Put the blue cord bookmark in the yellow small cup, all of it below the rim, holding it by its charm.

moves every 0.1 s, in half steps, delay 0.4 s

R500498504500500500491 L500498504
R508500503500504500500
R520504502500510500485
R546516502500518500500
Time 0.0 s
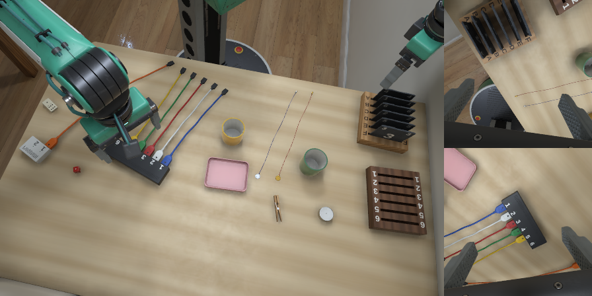C568 R463644315500600499424500435110e398599381 L613641360500600500424500435110e638598450

R575526504500526500491
R591534505500532500500e551472454
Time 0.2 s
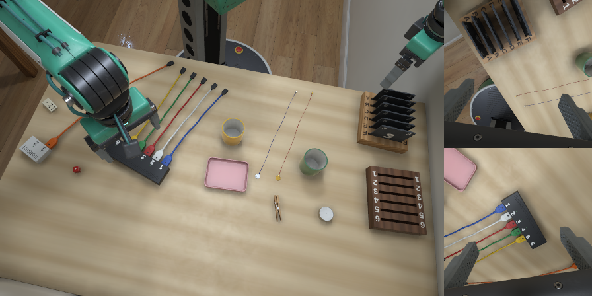C568 R463644315500600499423500436101e398599381 L613641360500600500424500435110e638598450

R597538504500532500491e563454457
R597538504498532500500
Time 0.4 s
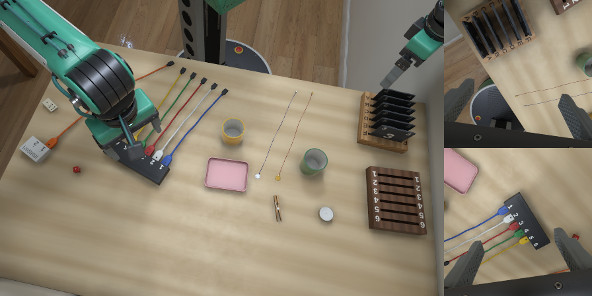C568 R468645315500600500419500441091e400599378 L613641360500600500424500435110e638598450

R595540505498532498491
R594542503500532498500
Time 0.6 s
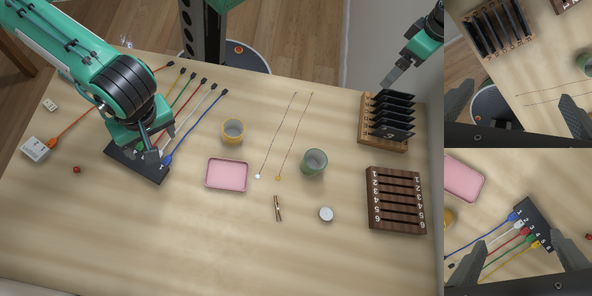C568 R477649315500600500413500450082e405596374 L613641360500600500424500435110e638598450

R593544503500532498490
R593548503500532498500
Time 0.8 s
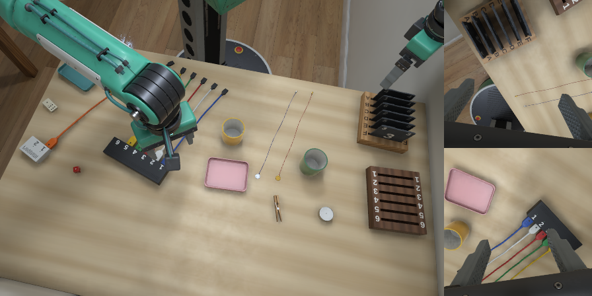C568 R487653315499600500408499461073e412590370 L613641360500600500424500435110e638598450

R589550503498532498491
R585554503498532498500
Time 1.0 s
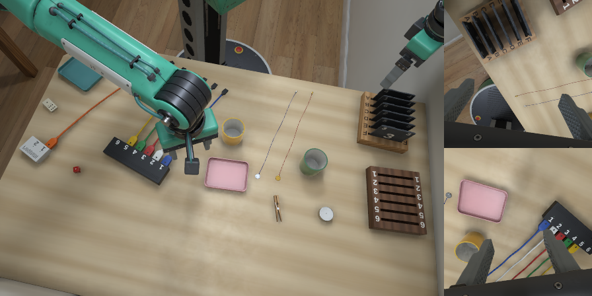C568 R497658315499600500404499472064e421586365 L613641360500600500424500435110e638598450

R583558504498532498491
R578564502500532498500e589514457
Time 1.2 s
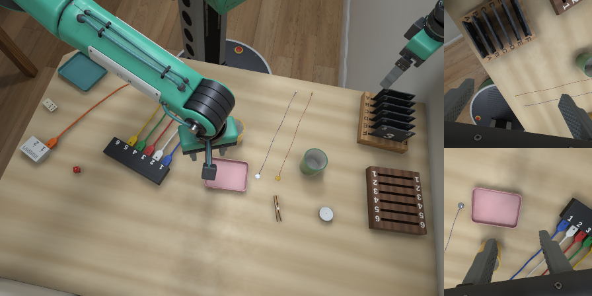C568 R507663315499600500401499483054e431582361 L613641360500600500424500435110e638598450

R576568502500532498491e579534454
R564570501498534498500e569538458
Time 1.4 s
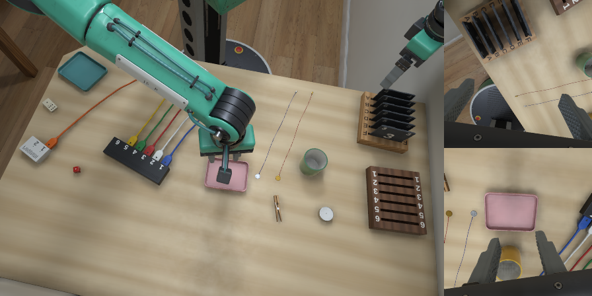C568 R516669315499600500400499495045e440580357 L613641360500600500424500435110e638598450

R550566502498532498500e562534467
R534552503500528498500e544534472
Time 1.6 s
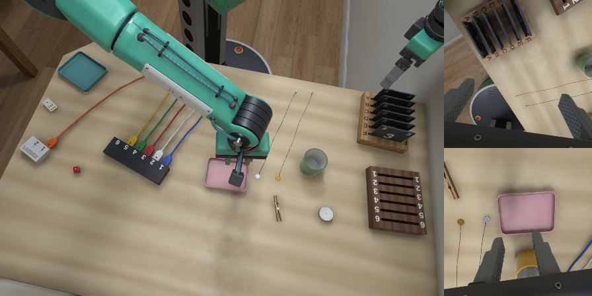C568 R525676315499600500400499506036e450580353 L613641360500600500424500435110e638598450

R522534502500522498500e525530480
R510518501498514498500e511520487
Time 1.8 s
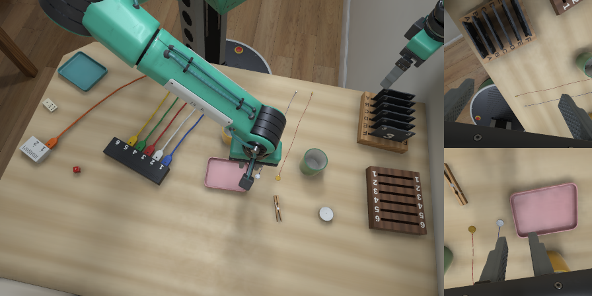C568 R532684315499600500402499518027e457584349 L613641360500600500424500435110e638598450

Re506512494
hold
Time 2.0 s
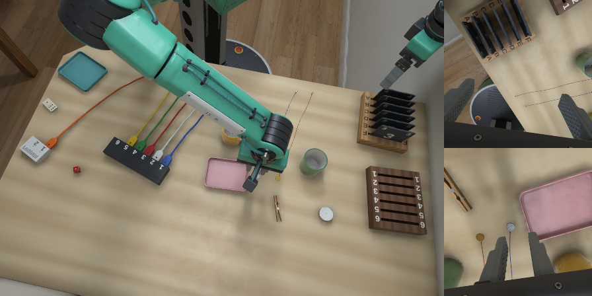C568 R536691315499600501404499529027e462587346 L613641360500600500424500435110e638598450

hold
hold
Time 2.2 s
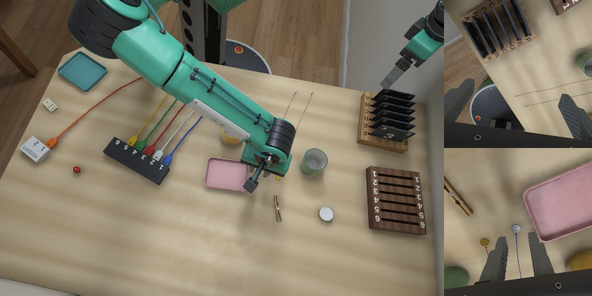C568 R537693315500600500406500534027e463589345 L613641360500600500424500435110e638598450

hold
hold
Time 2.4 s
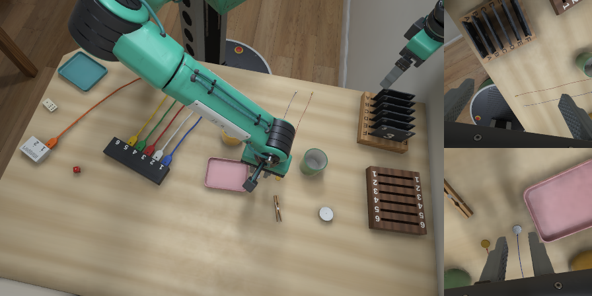C568 R537693315500600500406500535027e463590345 L613641360500600500424500435110e638598450

R500494504
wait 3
R500518502500500500496
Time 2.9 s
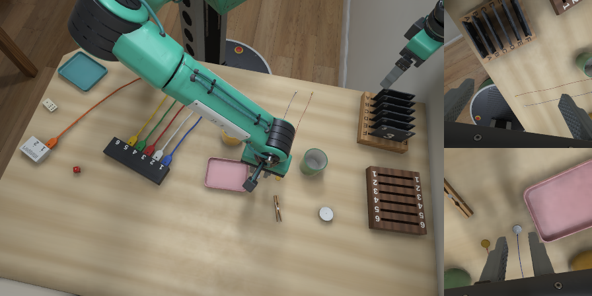C568 R537693315500600500406500535027e463590345 L613641360500600500424500435110e638598450

R502538502
R502548502
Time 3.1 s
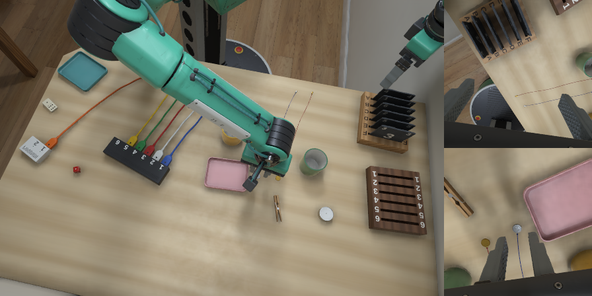C568 R537693315500600500406500535027e462590345 L613641360500600500424500435110e638598450

R502546502
R500534502
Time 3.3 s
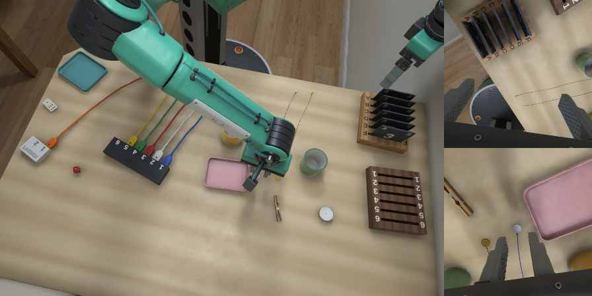C568 R537693315500600500406500535027e462590345 L613641360500600500424500435110e638598450

R500520502
R498510504
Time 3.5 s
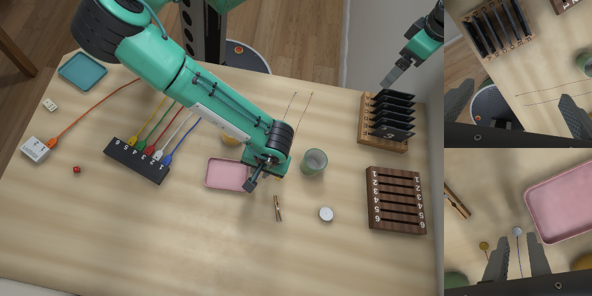C568 R538698315500600500406500534023e465592343 L613641360500600500424500435110e638598450

hold
hold
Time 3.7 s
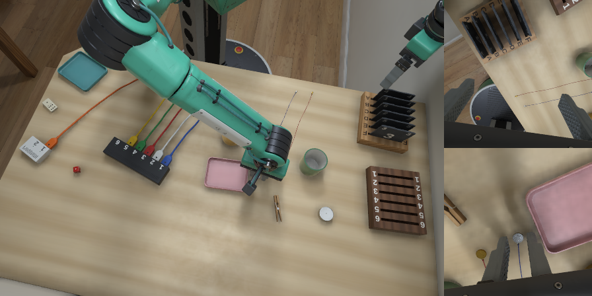C568 R538703315500600500406500535023e466594342 L613641360500600500424500435110e638598450

R498506502
R498504502502500502477
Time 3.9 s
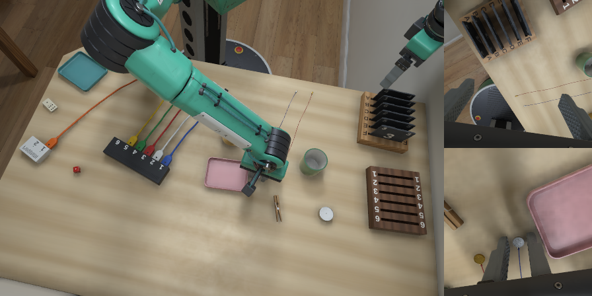C568 R538704315500600499406501535023e467594342 L613641361500600500424500435110e638598450

hold
hold
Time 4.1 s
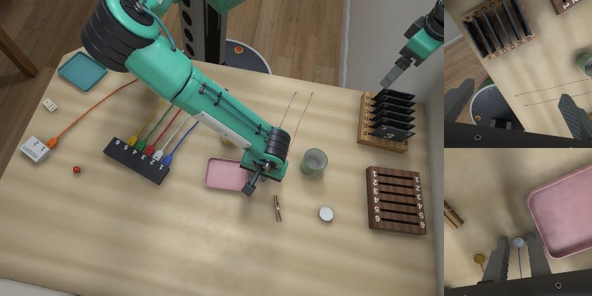C568 R538704315500600499406501535023e467594342 L613641361500600500424500435110e638598450

R496502504
R496500506
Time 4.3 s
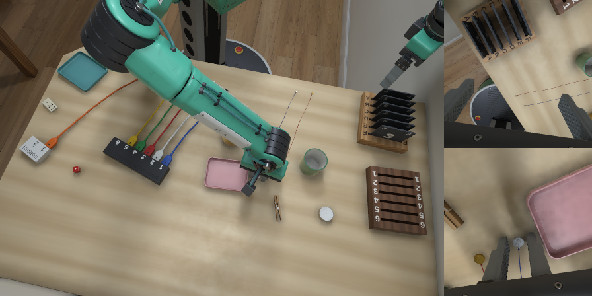C568 R538704315500600500406501535023e467594342 L613641361500600500424500435110e638598450

R500480520
R503456538
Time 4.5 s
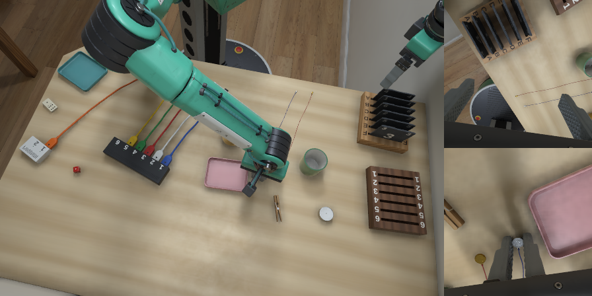C568 R538704315500600500406500534014e467594342 L613641360499600500424500435110e638598450

R514430553
R523420564e483476513
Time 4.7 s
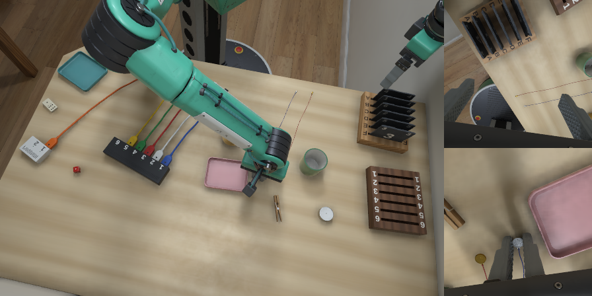C568 R538704315500600500406500534013e467594342 L613641360500600500424500435110e638598450

R530416570502500500500e483480513
R528418570e491476515
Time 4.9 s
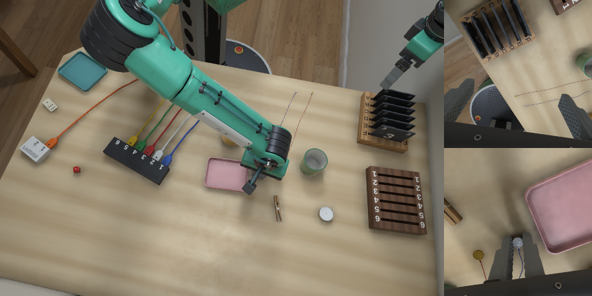C568 R538700318500600500406500535013e465591344 L613641360500600500424500435110e638598450

R528416570504500500500e489482511
R526414570504500498500e491484511
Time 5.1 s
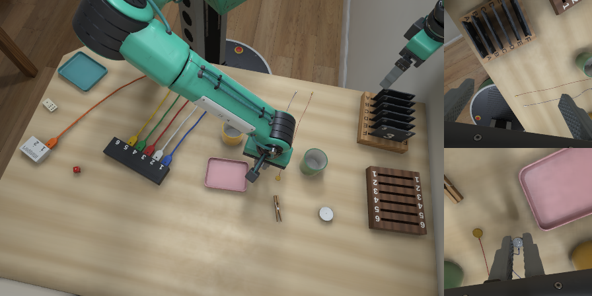C568 R540691325500600500406500535013e463588346 L613641361500600500424500435110e638598450

R523414568504500498500e495474516
R521412569e497478514
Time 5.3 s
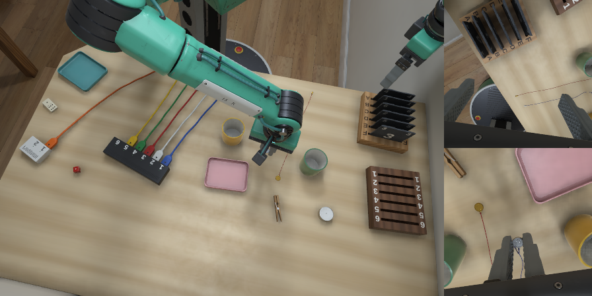C568 R543683332500600501406500535013e462585348 L613641360500600500424500435110e638598450

R519410567504500500500e497488508
R515408563e497482514
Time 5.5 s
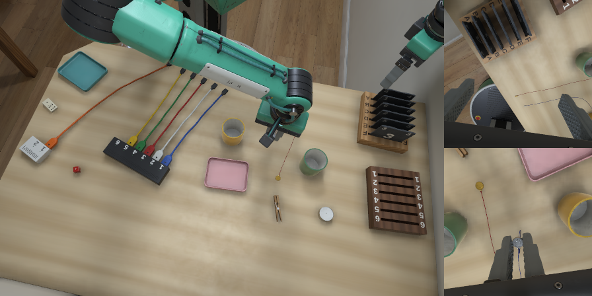C568 R545676338500600502406500535013e461584348 L613641360499600500424500435110e638598450

R511404559504500500500e498470522
R507402558504500500500e498466526
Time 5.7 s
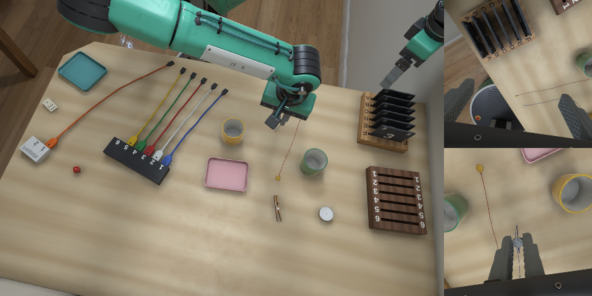C568 R548665346501600502406500535013e459580351 L613641360500600500424500435110e638598450

R500400548e492464529
R491396539504500500500e487460535
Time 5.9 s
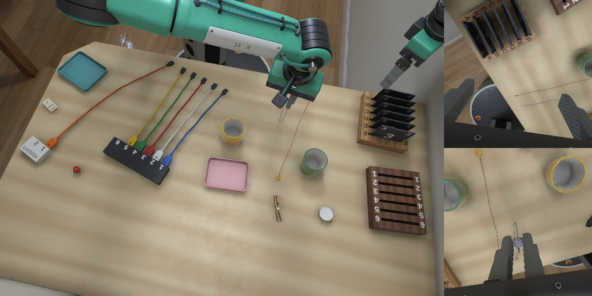C568 R550655353502600504406500535013e458578353 L613641360500600500424500435110e638598450

R480396522
R468396505504500500500
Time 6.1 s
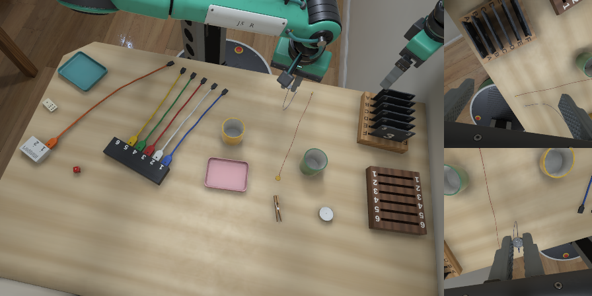C568 R550645359502600505406500535013e457574356 L613641360500600500424500435110e638598450

R452406482
R439420463502500498500
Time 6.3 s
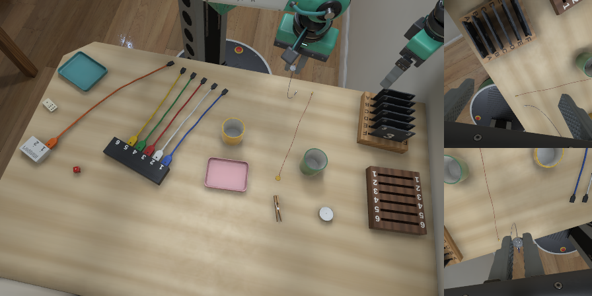C568 R550637362502600506406500535013e457572357 L613641360499600500424500435110e638598450

R430440447502500500500e448526498
R423456438502500500500
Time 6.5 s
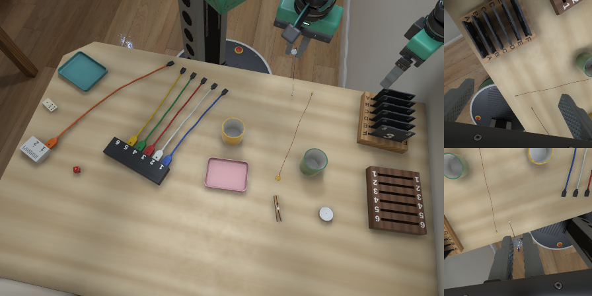C568 R546623363503600507406500535013e452568363 L613641361499600500424500435110e638598450

R421470434502500500500
R421476436502500500500
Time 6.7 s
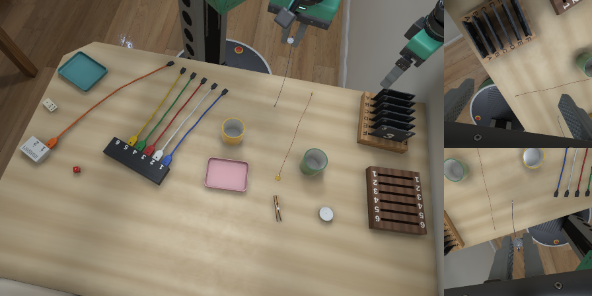C568 R540615360504600508406500535013e446569364 L613641360499600500424500435110e638598450

R430482451502500502500
R447486468502500502500e475526494
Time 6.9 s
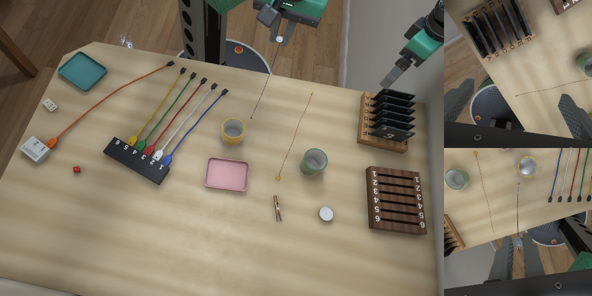C568 R534611355504600509406500535013e443570364 L613641360500600500424500435110e638598450

R473488488
R492488501502500500500
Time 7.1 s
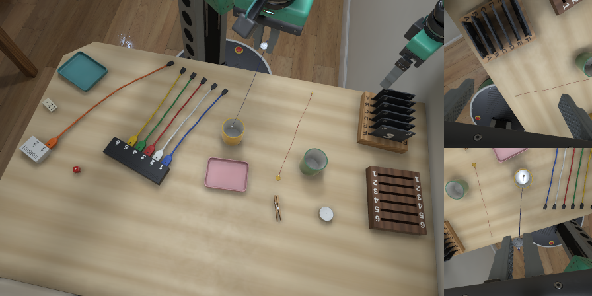C568 R526608347505599510406501535013e437574364 L613641360500600500424500435110e638598450

R503488508
R505490508
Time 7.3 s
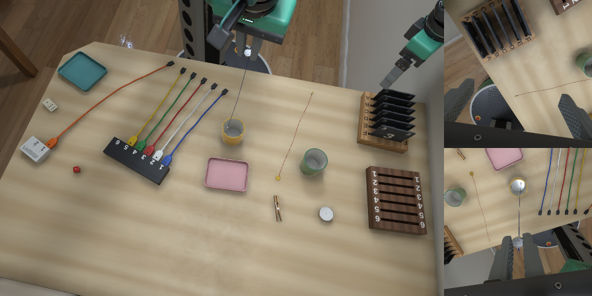C568 R518606342504599512406500535013e431579363 L613641360500600500424500435110e638598450

R504492506
R502496504
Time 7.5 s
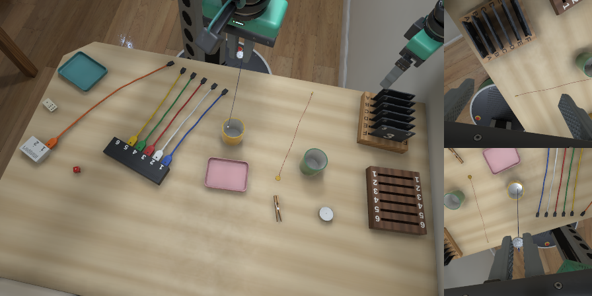C568 R516605341504599512406500535013e430579363 L613641360500600500424500435110e638598450

hold
hold
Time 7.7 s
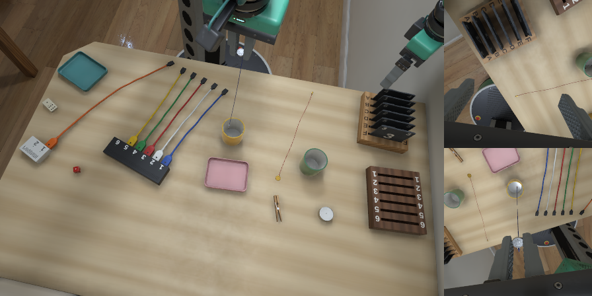C568 R517604342504599513406500535013e431579363 L613641360500600500424500435110e638598450

hold
R500498504
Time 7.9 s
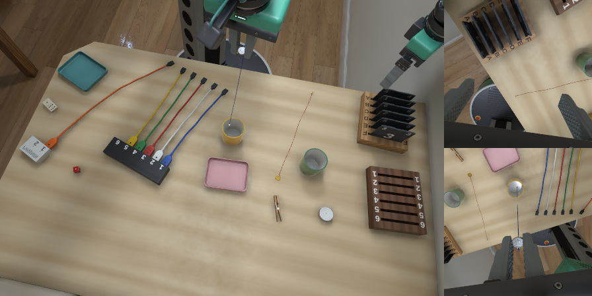C568 R517603342504599513406500535013e431578364 L613641360500600500424500435110e638598450

hold
R500498506
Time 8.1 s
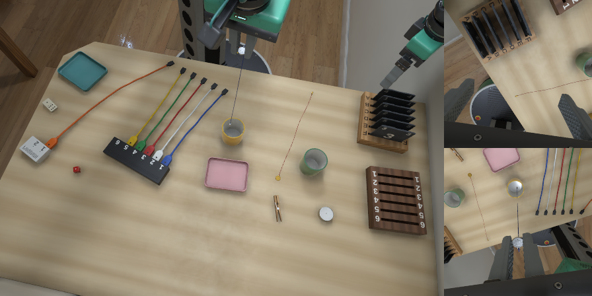C568 R517604342504599513406500535013e431578364 L613641360500600500424500435110e638598450

hold
R500498504
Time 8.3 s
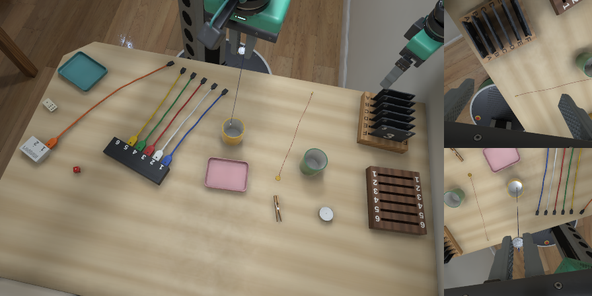C568 R517604342504599513406500535013e431578364 L613641360500600500424500435110e638598450

hold
hold
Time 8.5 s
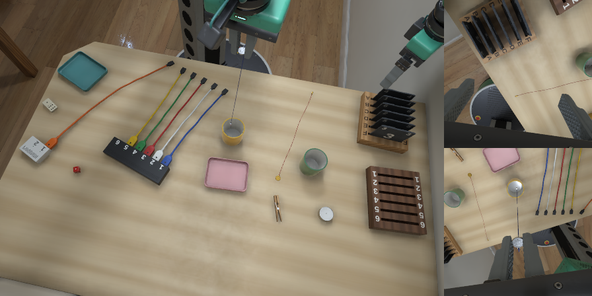C568 R517604342504599513406500535013e431578364 L613641360500600500424500435110e638598450

hold
hold
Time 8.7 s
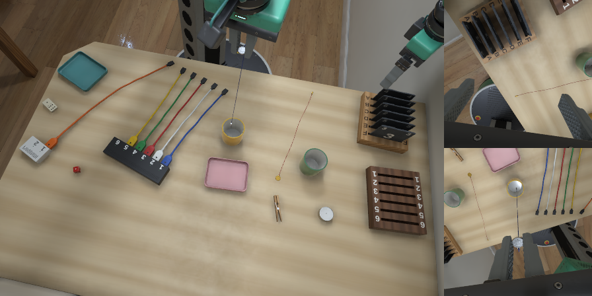C568 R517604342504599513406500535013e431578364 L613641360500600500424500435110e638598450

hold
hold
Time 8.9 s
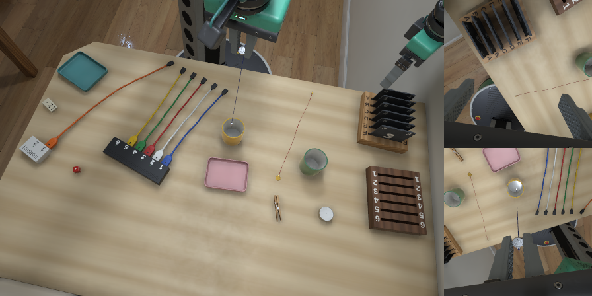C568 R517604342504599513406500535013e431578364 L613641360500600500424500435110e638598450

hold
hold
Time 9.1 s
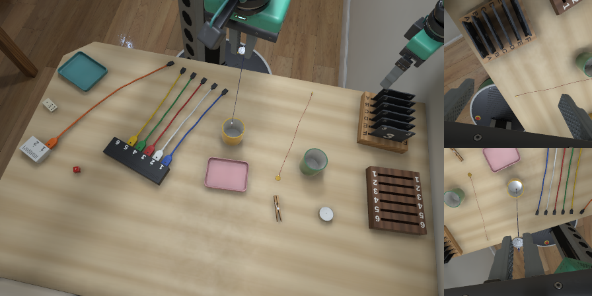C568 R517604342504599513406500535013e431578364 L613641360500600500424500435110e638598450

hold
hold
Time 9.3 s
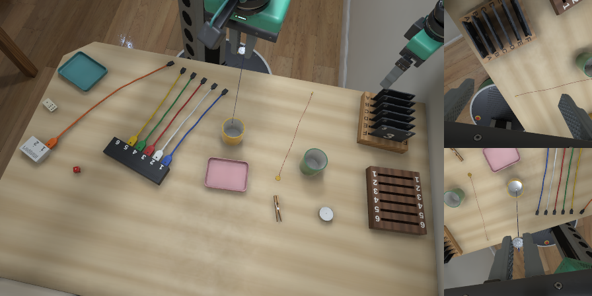C568 R517604342504599513406500535013e431578364 L613641360500600500424500435110e638598450

hold
hold
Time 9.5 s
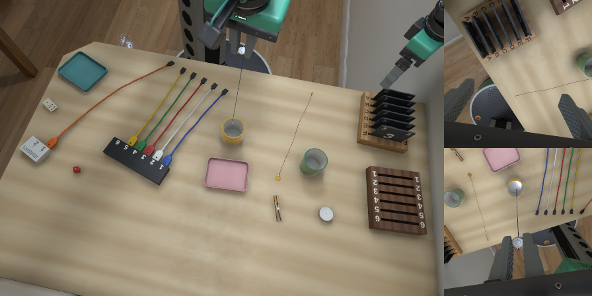C568 R517604342504599513406500535013e431578364 L613641360500600500424500435110e638598450

hold
R500526504
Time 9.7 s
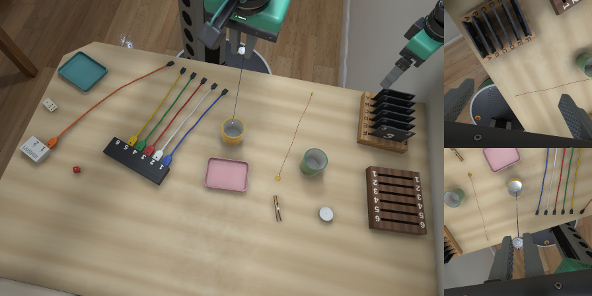C568 R517604342504599513406500535013e431578364 L613641360500600500424500435110e638598450

R502558504496500500500
R502582504
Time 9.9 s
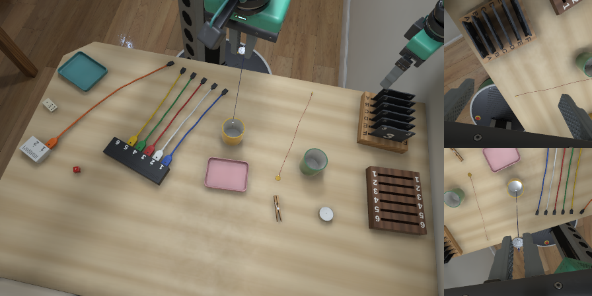C568 R517604342504599513406500535013e431578364 L613641360500600500424500435110e638598450

R502586506494500502500
R500568506494500502500e493526487
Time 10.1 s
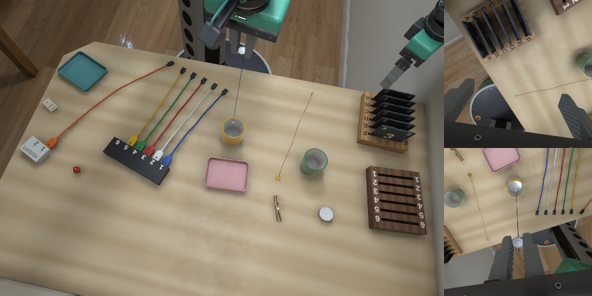C568 R517604342504599513406500535013e431578364 L613641360500600500424500435110e638598450

R500546506494500502500e497522488
R500530504496500500500e499512492
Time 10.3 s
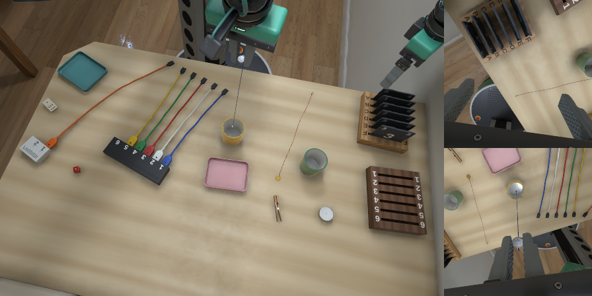C568 R518614342504599511406500535013e429582362 L613641360500600500424500435110e638598450

R500522504494500500500e502504496
R500516504
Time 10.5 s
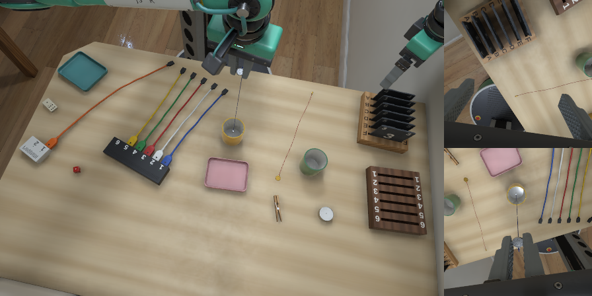C568 R518623342503600509406500535013e427585361 L613641360500600500424500435110e638598450

R500516504494500502500
R500518502494500502500
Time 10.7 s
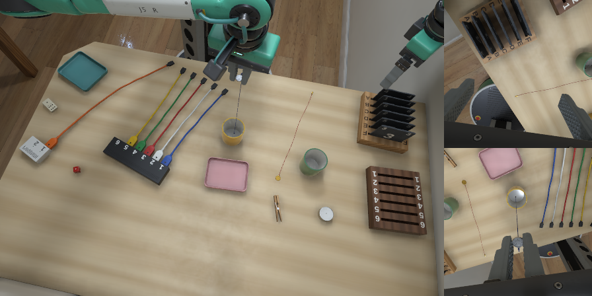C568 R518626343502600507406500535013e427586360 L613641360500600500424500435110e638598450

R500518502494500502500
R500516504496500502500
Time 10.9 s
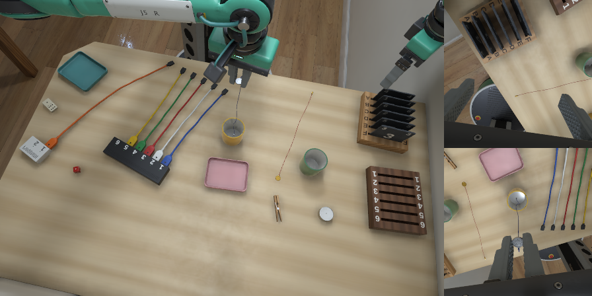C568 R518628343502600505406500535013e426587360 L613641360500600500424500435110e638598450

R500516504496500502500
R500518504
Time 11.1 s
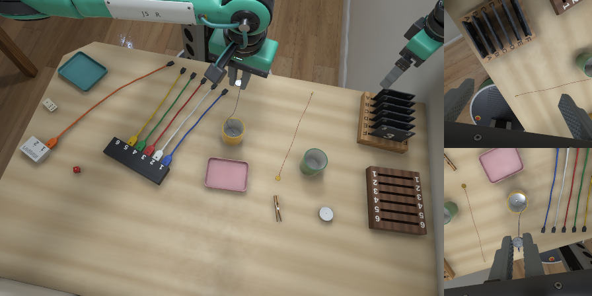C568 R518630343501600503406500535013e427587360 L613641360500600500424500435110e638598450

R500518504
R500518504
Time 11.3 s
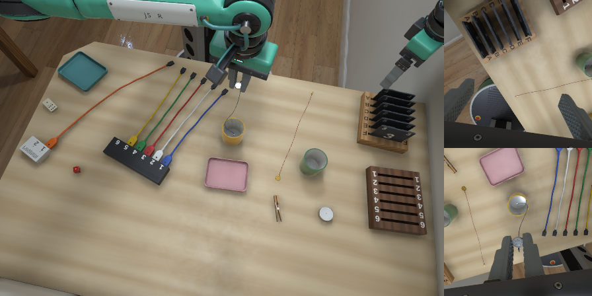C568 R518632343501600502406500535013e426587360 L613641360500600500424500435110e638598450

R500518502
R500518502
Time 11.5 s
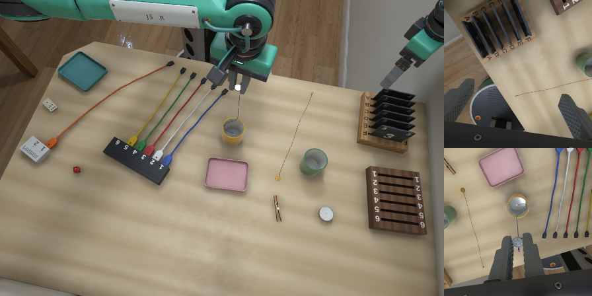C568 R518635343500600501406500535013e427587360 L613641360500600500424500435110e638598450

R500518502
R498520504
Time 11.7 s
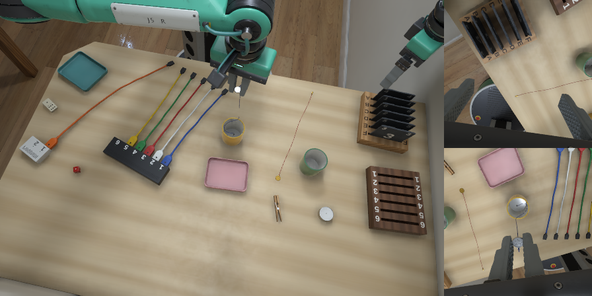C568 R518637343500600501406500535013e426588360 L613641360500600500424500435110e638598450

R498520504
R500522504
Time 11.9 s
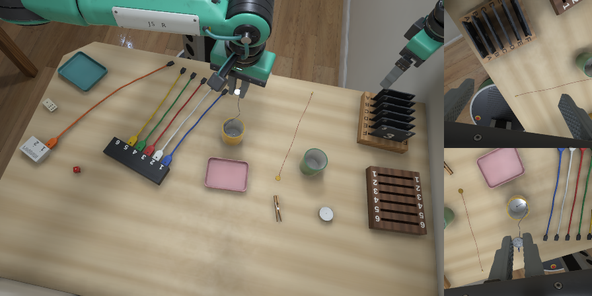C568 R518639343500600501406500535013e426589359 L613641360500600500424500435110e638598450

R500522502
R500522502e501514492
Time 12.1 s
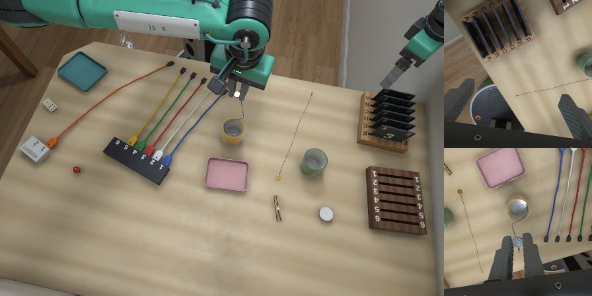C568 R518641343500600501406500535013e426589359 L613641360500600500424500435110e638598450

R500522504
R500524504
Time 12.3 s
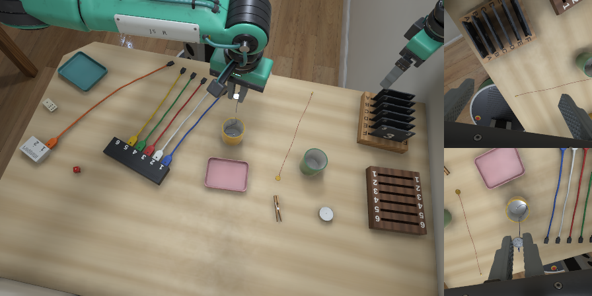C568 R518644343500600501406500535013e426590359 L613641360500600500424500435110e638598450

R500524504
R500526504
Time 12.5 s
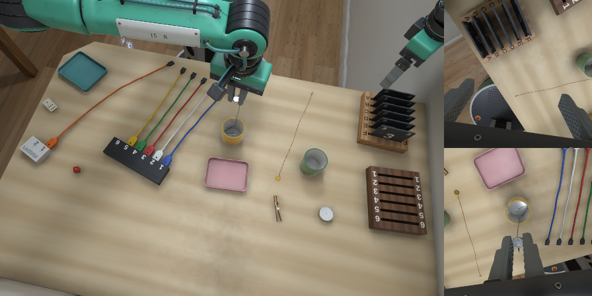C568 R518646343500600501406500535013e426591358 L613641360500600500424500435110e638598450

R500528504
R500528504
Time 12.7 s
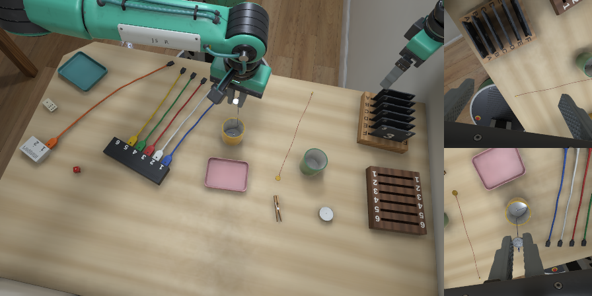C568 R518649343500600501406500535013e426593357 L613641360500600500424500435110e638598450

R500530506
R500532506
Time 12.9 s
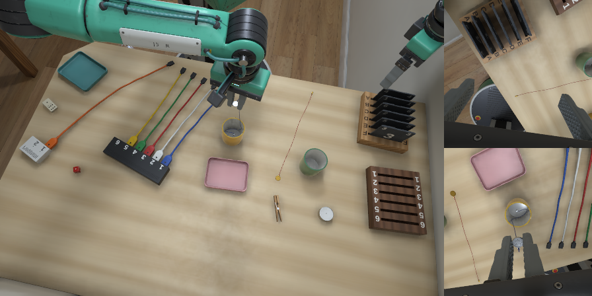C568 R518652343500600501406499535013e426593357 L613641360500600500424500435110e638598450

R500536504
R502540506
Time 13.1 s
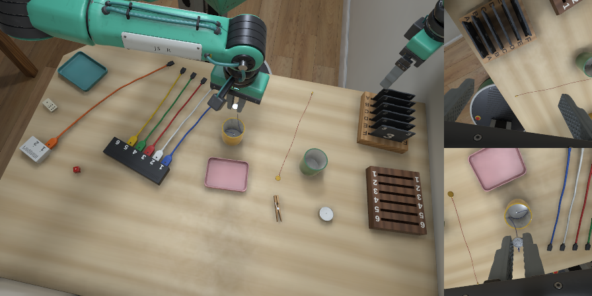C568 R518655343500600501406500535013e426594357 L613641360500600500424500435110e638598450

R502544506e507516487
R500550506
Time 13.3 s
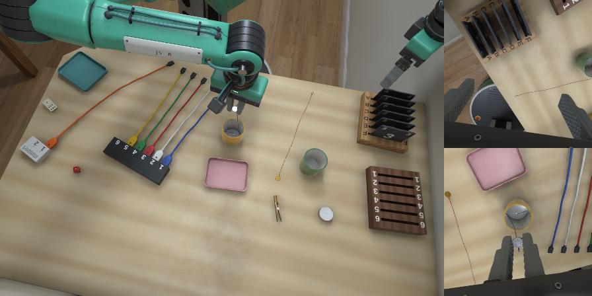C568 R518658343500600501406500535013e426595356 L613641360500600500424500435110e638598450

R500554506
R500554506
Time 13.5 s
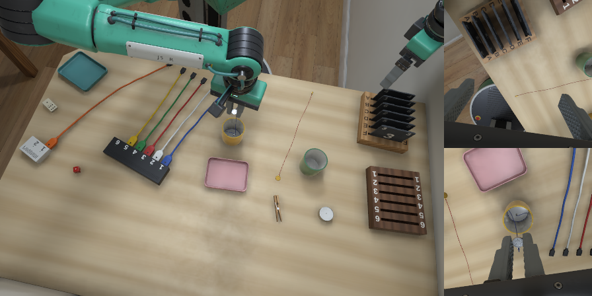C568 R518664343500600501406500535013e427596355 L613641360500600500424500435110e638598450

R500550506
R500530504
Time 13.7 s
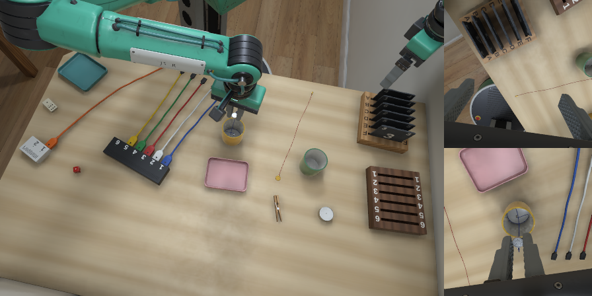C568 R518669344500600501406499535013e427598354 L613641360500600500424500435110e638599450

hold
R500498502
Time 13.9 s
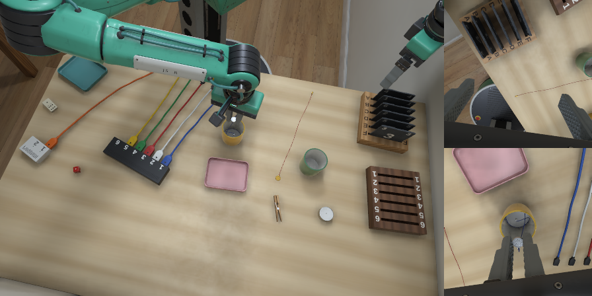C568 R518675344500600501406500535013e428599353 L613641360500600500424500435110e638598450

hold
hold
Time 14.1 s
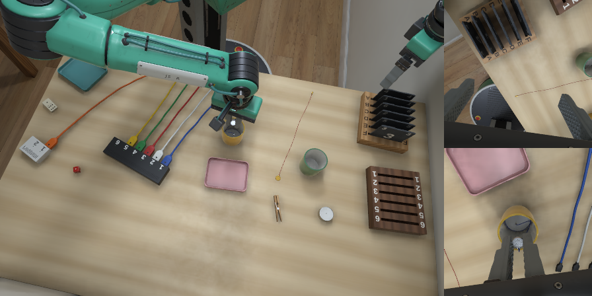C568 R518679344500600501406499535013e429600352 L613641360500600500424500435110e638598450

R505516510
R507538517
R505552514
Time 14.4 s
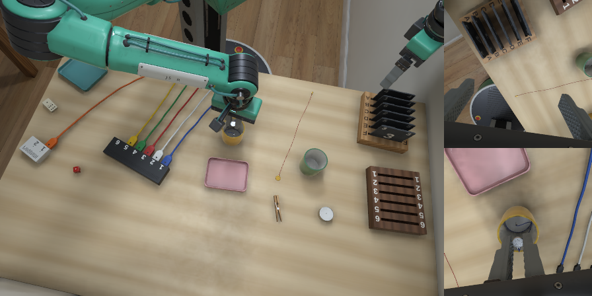C568 R518679344500600501406500535013e429600352 L613641360500600500424500435110e638598450

R500556506e517520483
R498554502
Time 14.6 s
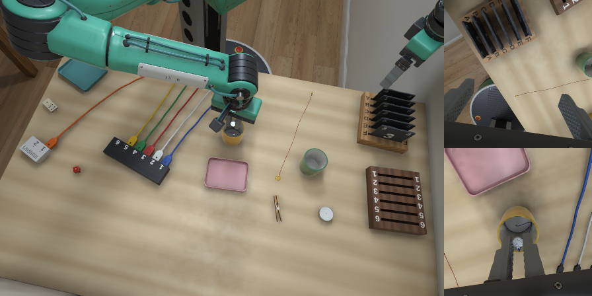C568 R519680344500600501406500535013e429600352 L613641360500600500424500435110e638598450

R498548502
R500534504
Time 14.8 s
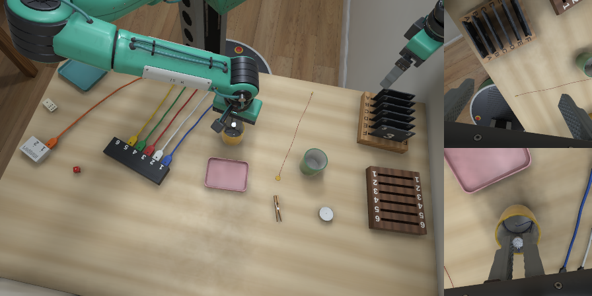C568 R519686346500600501406499534013e432600350 L613641360500600500424500435110e638599450

R502520504
R500510502
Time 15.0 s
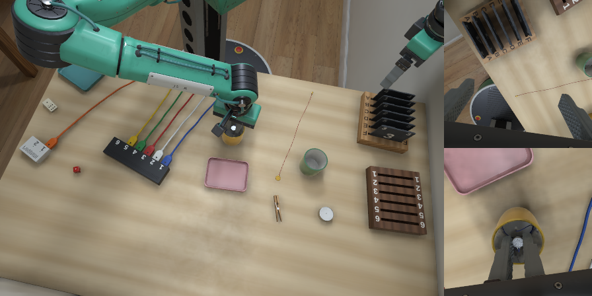C568 R519691346500600501406499535013e432602349 L613641360500600500424500435110e638598450

hold
hold
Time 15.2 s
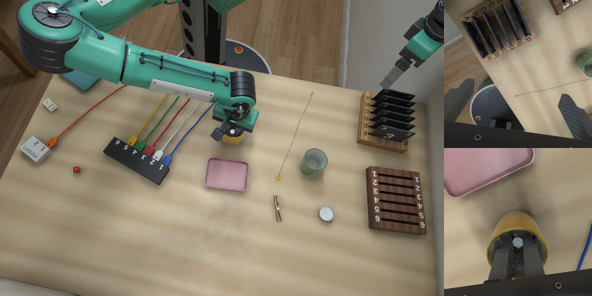C568 R519696346500600501406499535013e434603348 L613641360500600500424500435110e638598450

hold
hold
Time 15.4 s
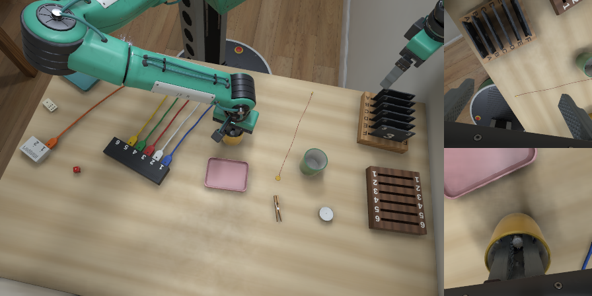C568 R519698346500600501406500534013e435604347 L613641360500600500424500435110e638598450

hold
R500496504498500500510
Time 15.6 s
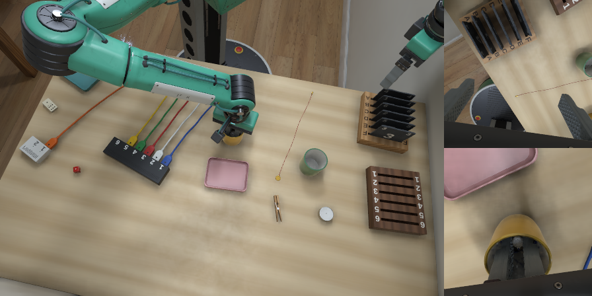C568 R519699346500600501406500535013e435604347 L613641360500600500424500435110e638598450

R500496504498500500505
R500498502
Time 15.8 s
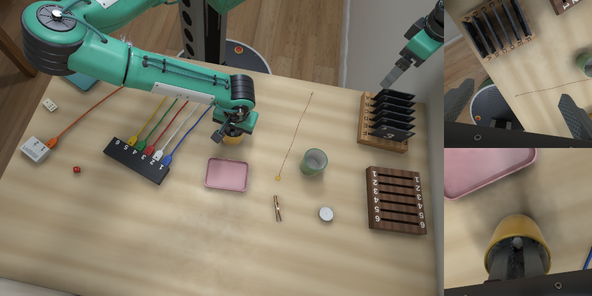C568 R519699346500600501406500535013e435604347 L613641360500600500424500435110e638598450

hold
R500494502
R500476502
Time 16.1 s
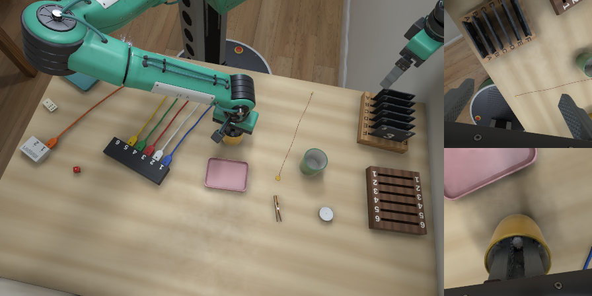C568 R519698346500600500406500535022e435604347 L613641360500600500424500435110e638598450

R500454502
R500426504
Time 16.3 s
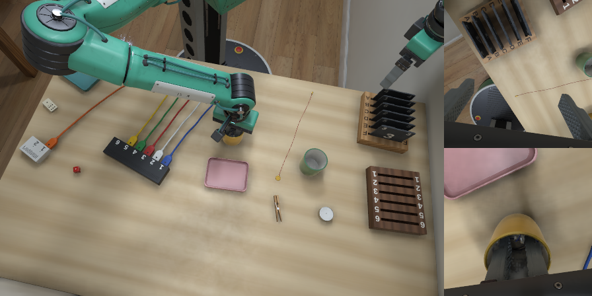C568 R519698346500600500406500535018e435604347 L613641360500600500424500435110e638598450

R500404504500500500524e477482520
R500394502e479482520
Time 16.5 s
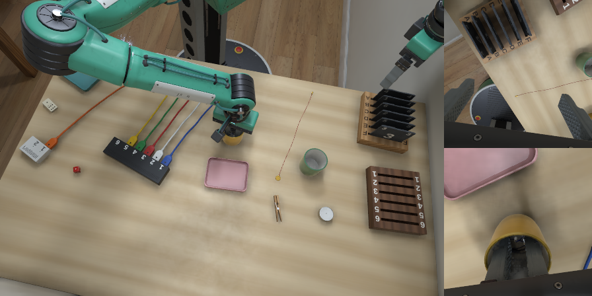C568 R519698346500600500406500535018e434603348 L613641360500600500424500435110e638598450

R500400502500500500537
R500416502 L500498502
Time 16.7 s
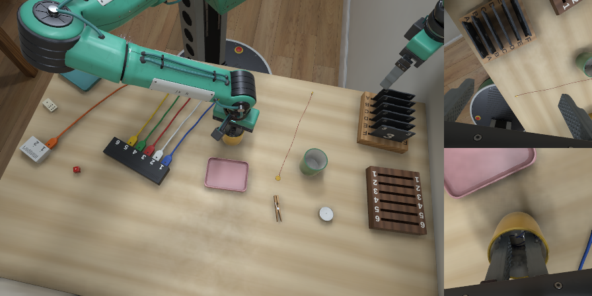C568 R519694346500600500406500535018e433603348 L613641360500600500424500435110e638598450

R500438502
R500468502
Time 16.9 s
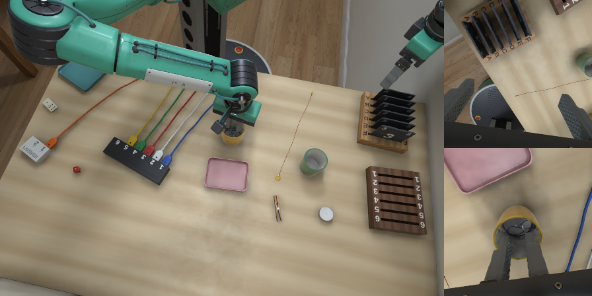C568 R519684346500600500406500535029e431601351 L613641360500600500424500435110e638598450

hold
R500498502
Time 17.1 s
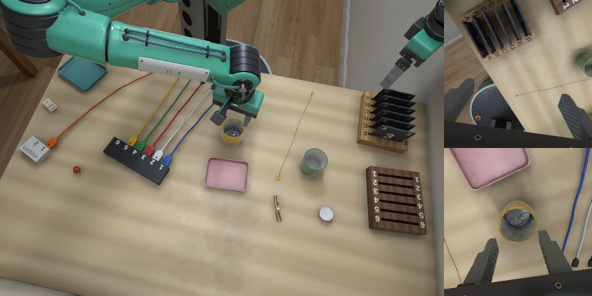C568 R519671346501600500406501534066e428597354 L613641360500600500424500435110e638598450

hold
hold
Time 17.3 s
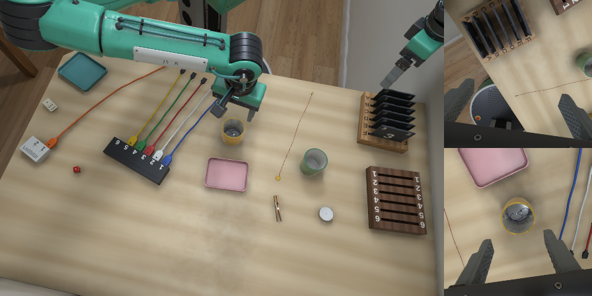C568 R519666346501600500406501535066e427596355 L613641360500600500424500435110e638598450

hold
hold
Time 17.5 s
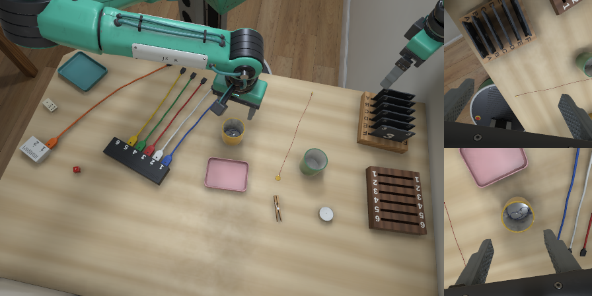C568 R519665346500600500406500535066e427596355 L613641360500600500424500435110e638598450

hold
hold
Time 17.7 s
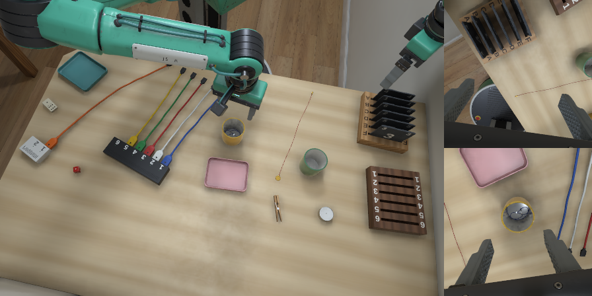C568 R519665346500600500406500535066e427596355 L613641360500600500424500435110e638598450

hold
hold
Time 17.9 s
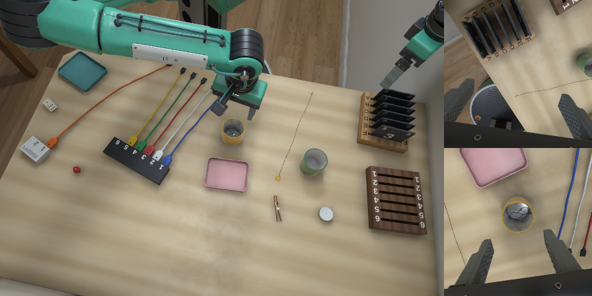C568 R519665346500600500406500535066e427596355 L613641360500600500424500435110e638598450

hold
hold
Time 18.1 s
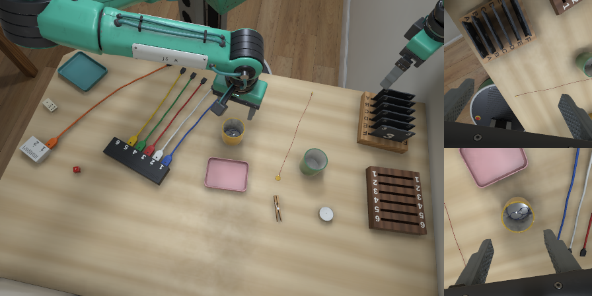C568 R519665346500600500406500535066e427596355 L613641360500600500424500435110e638598450

done
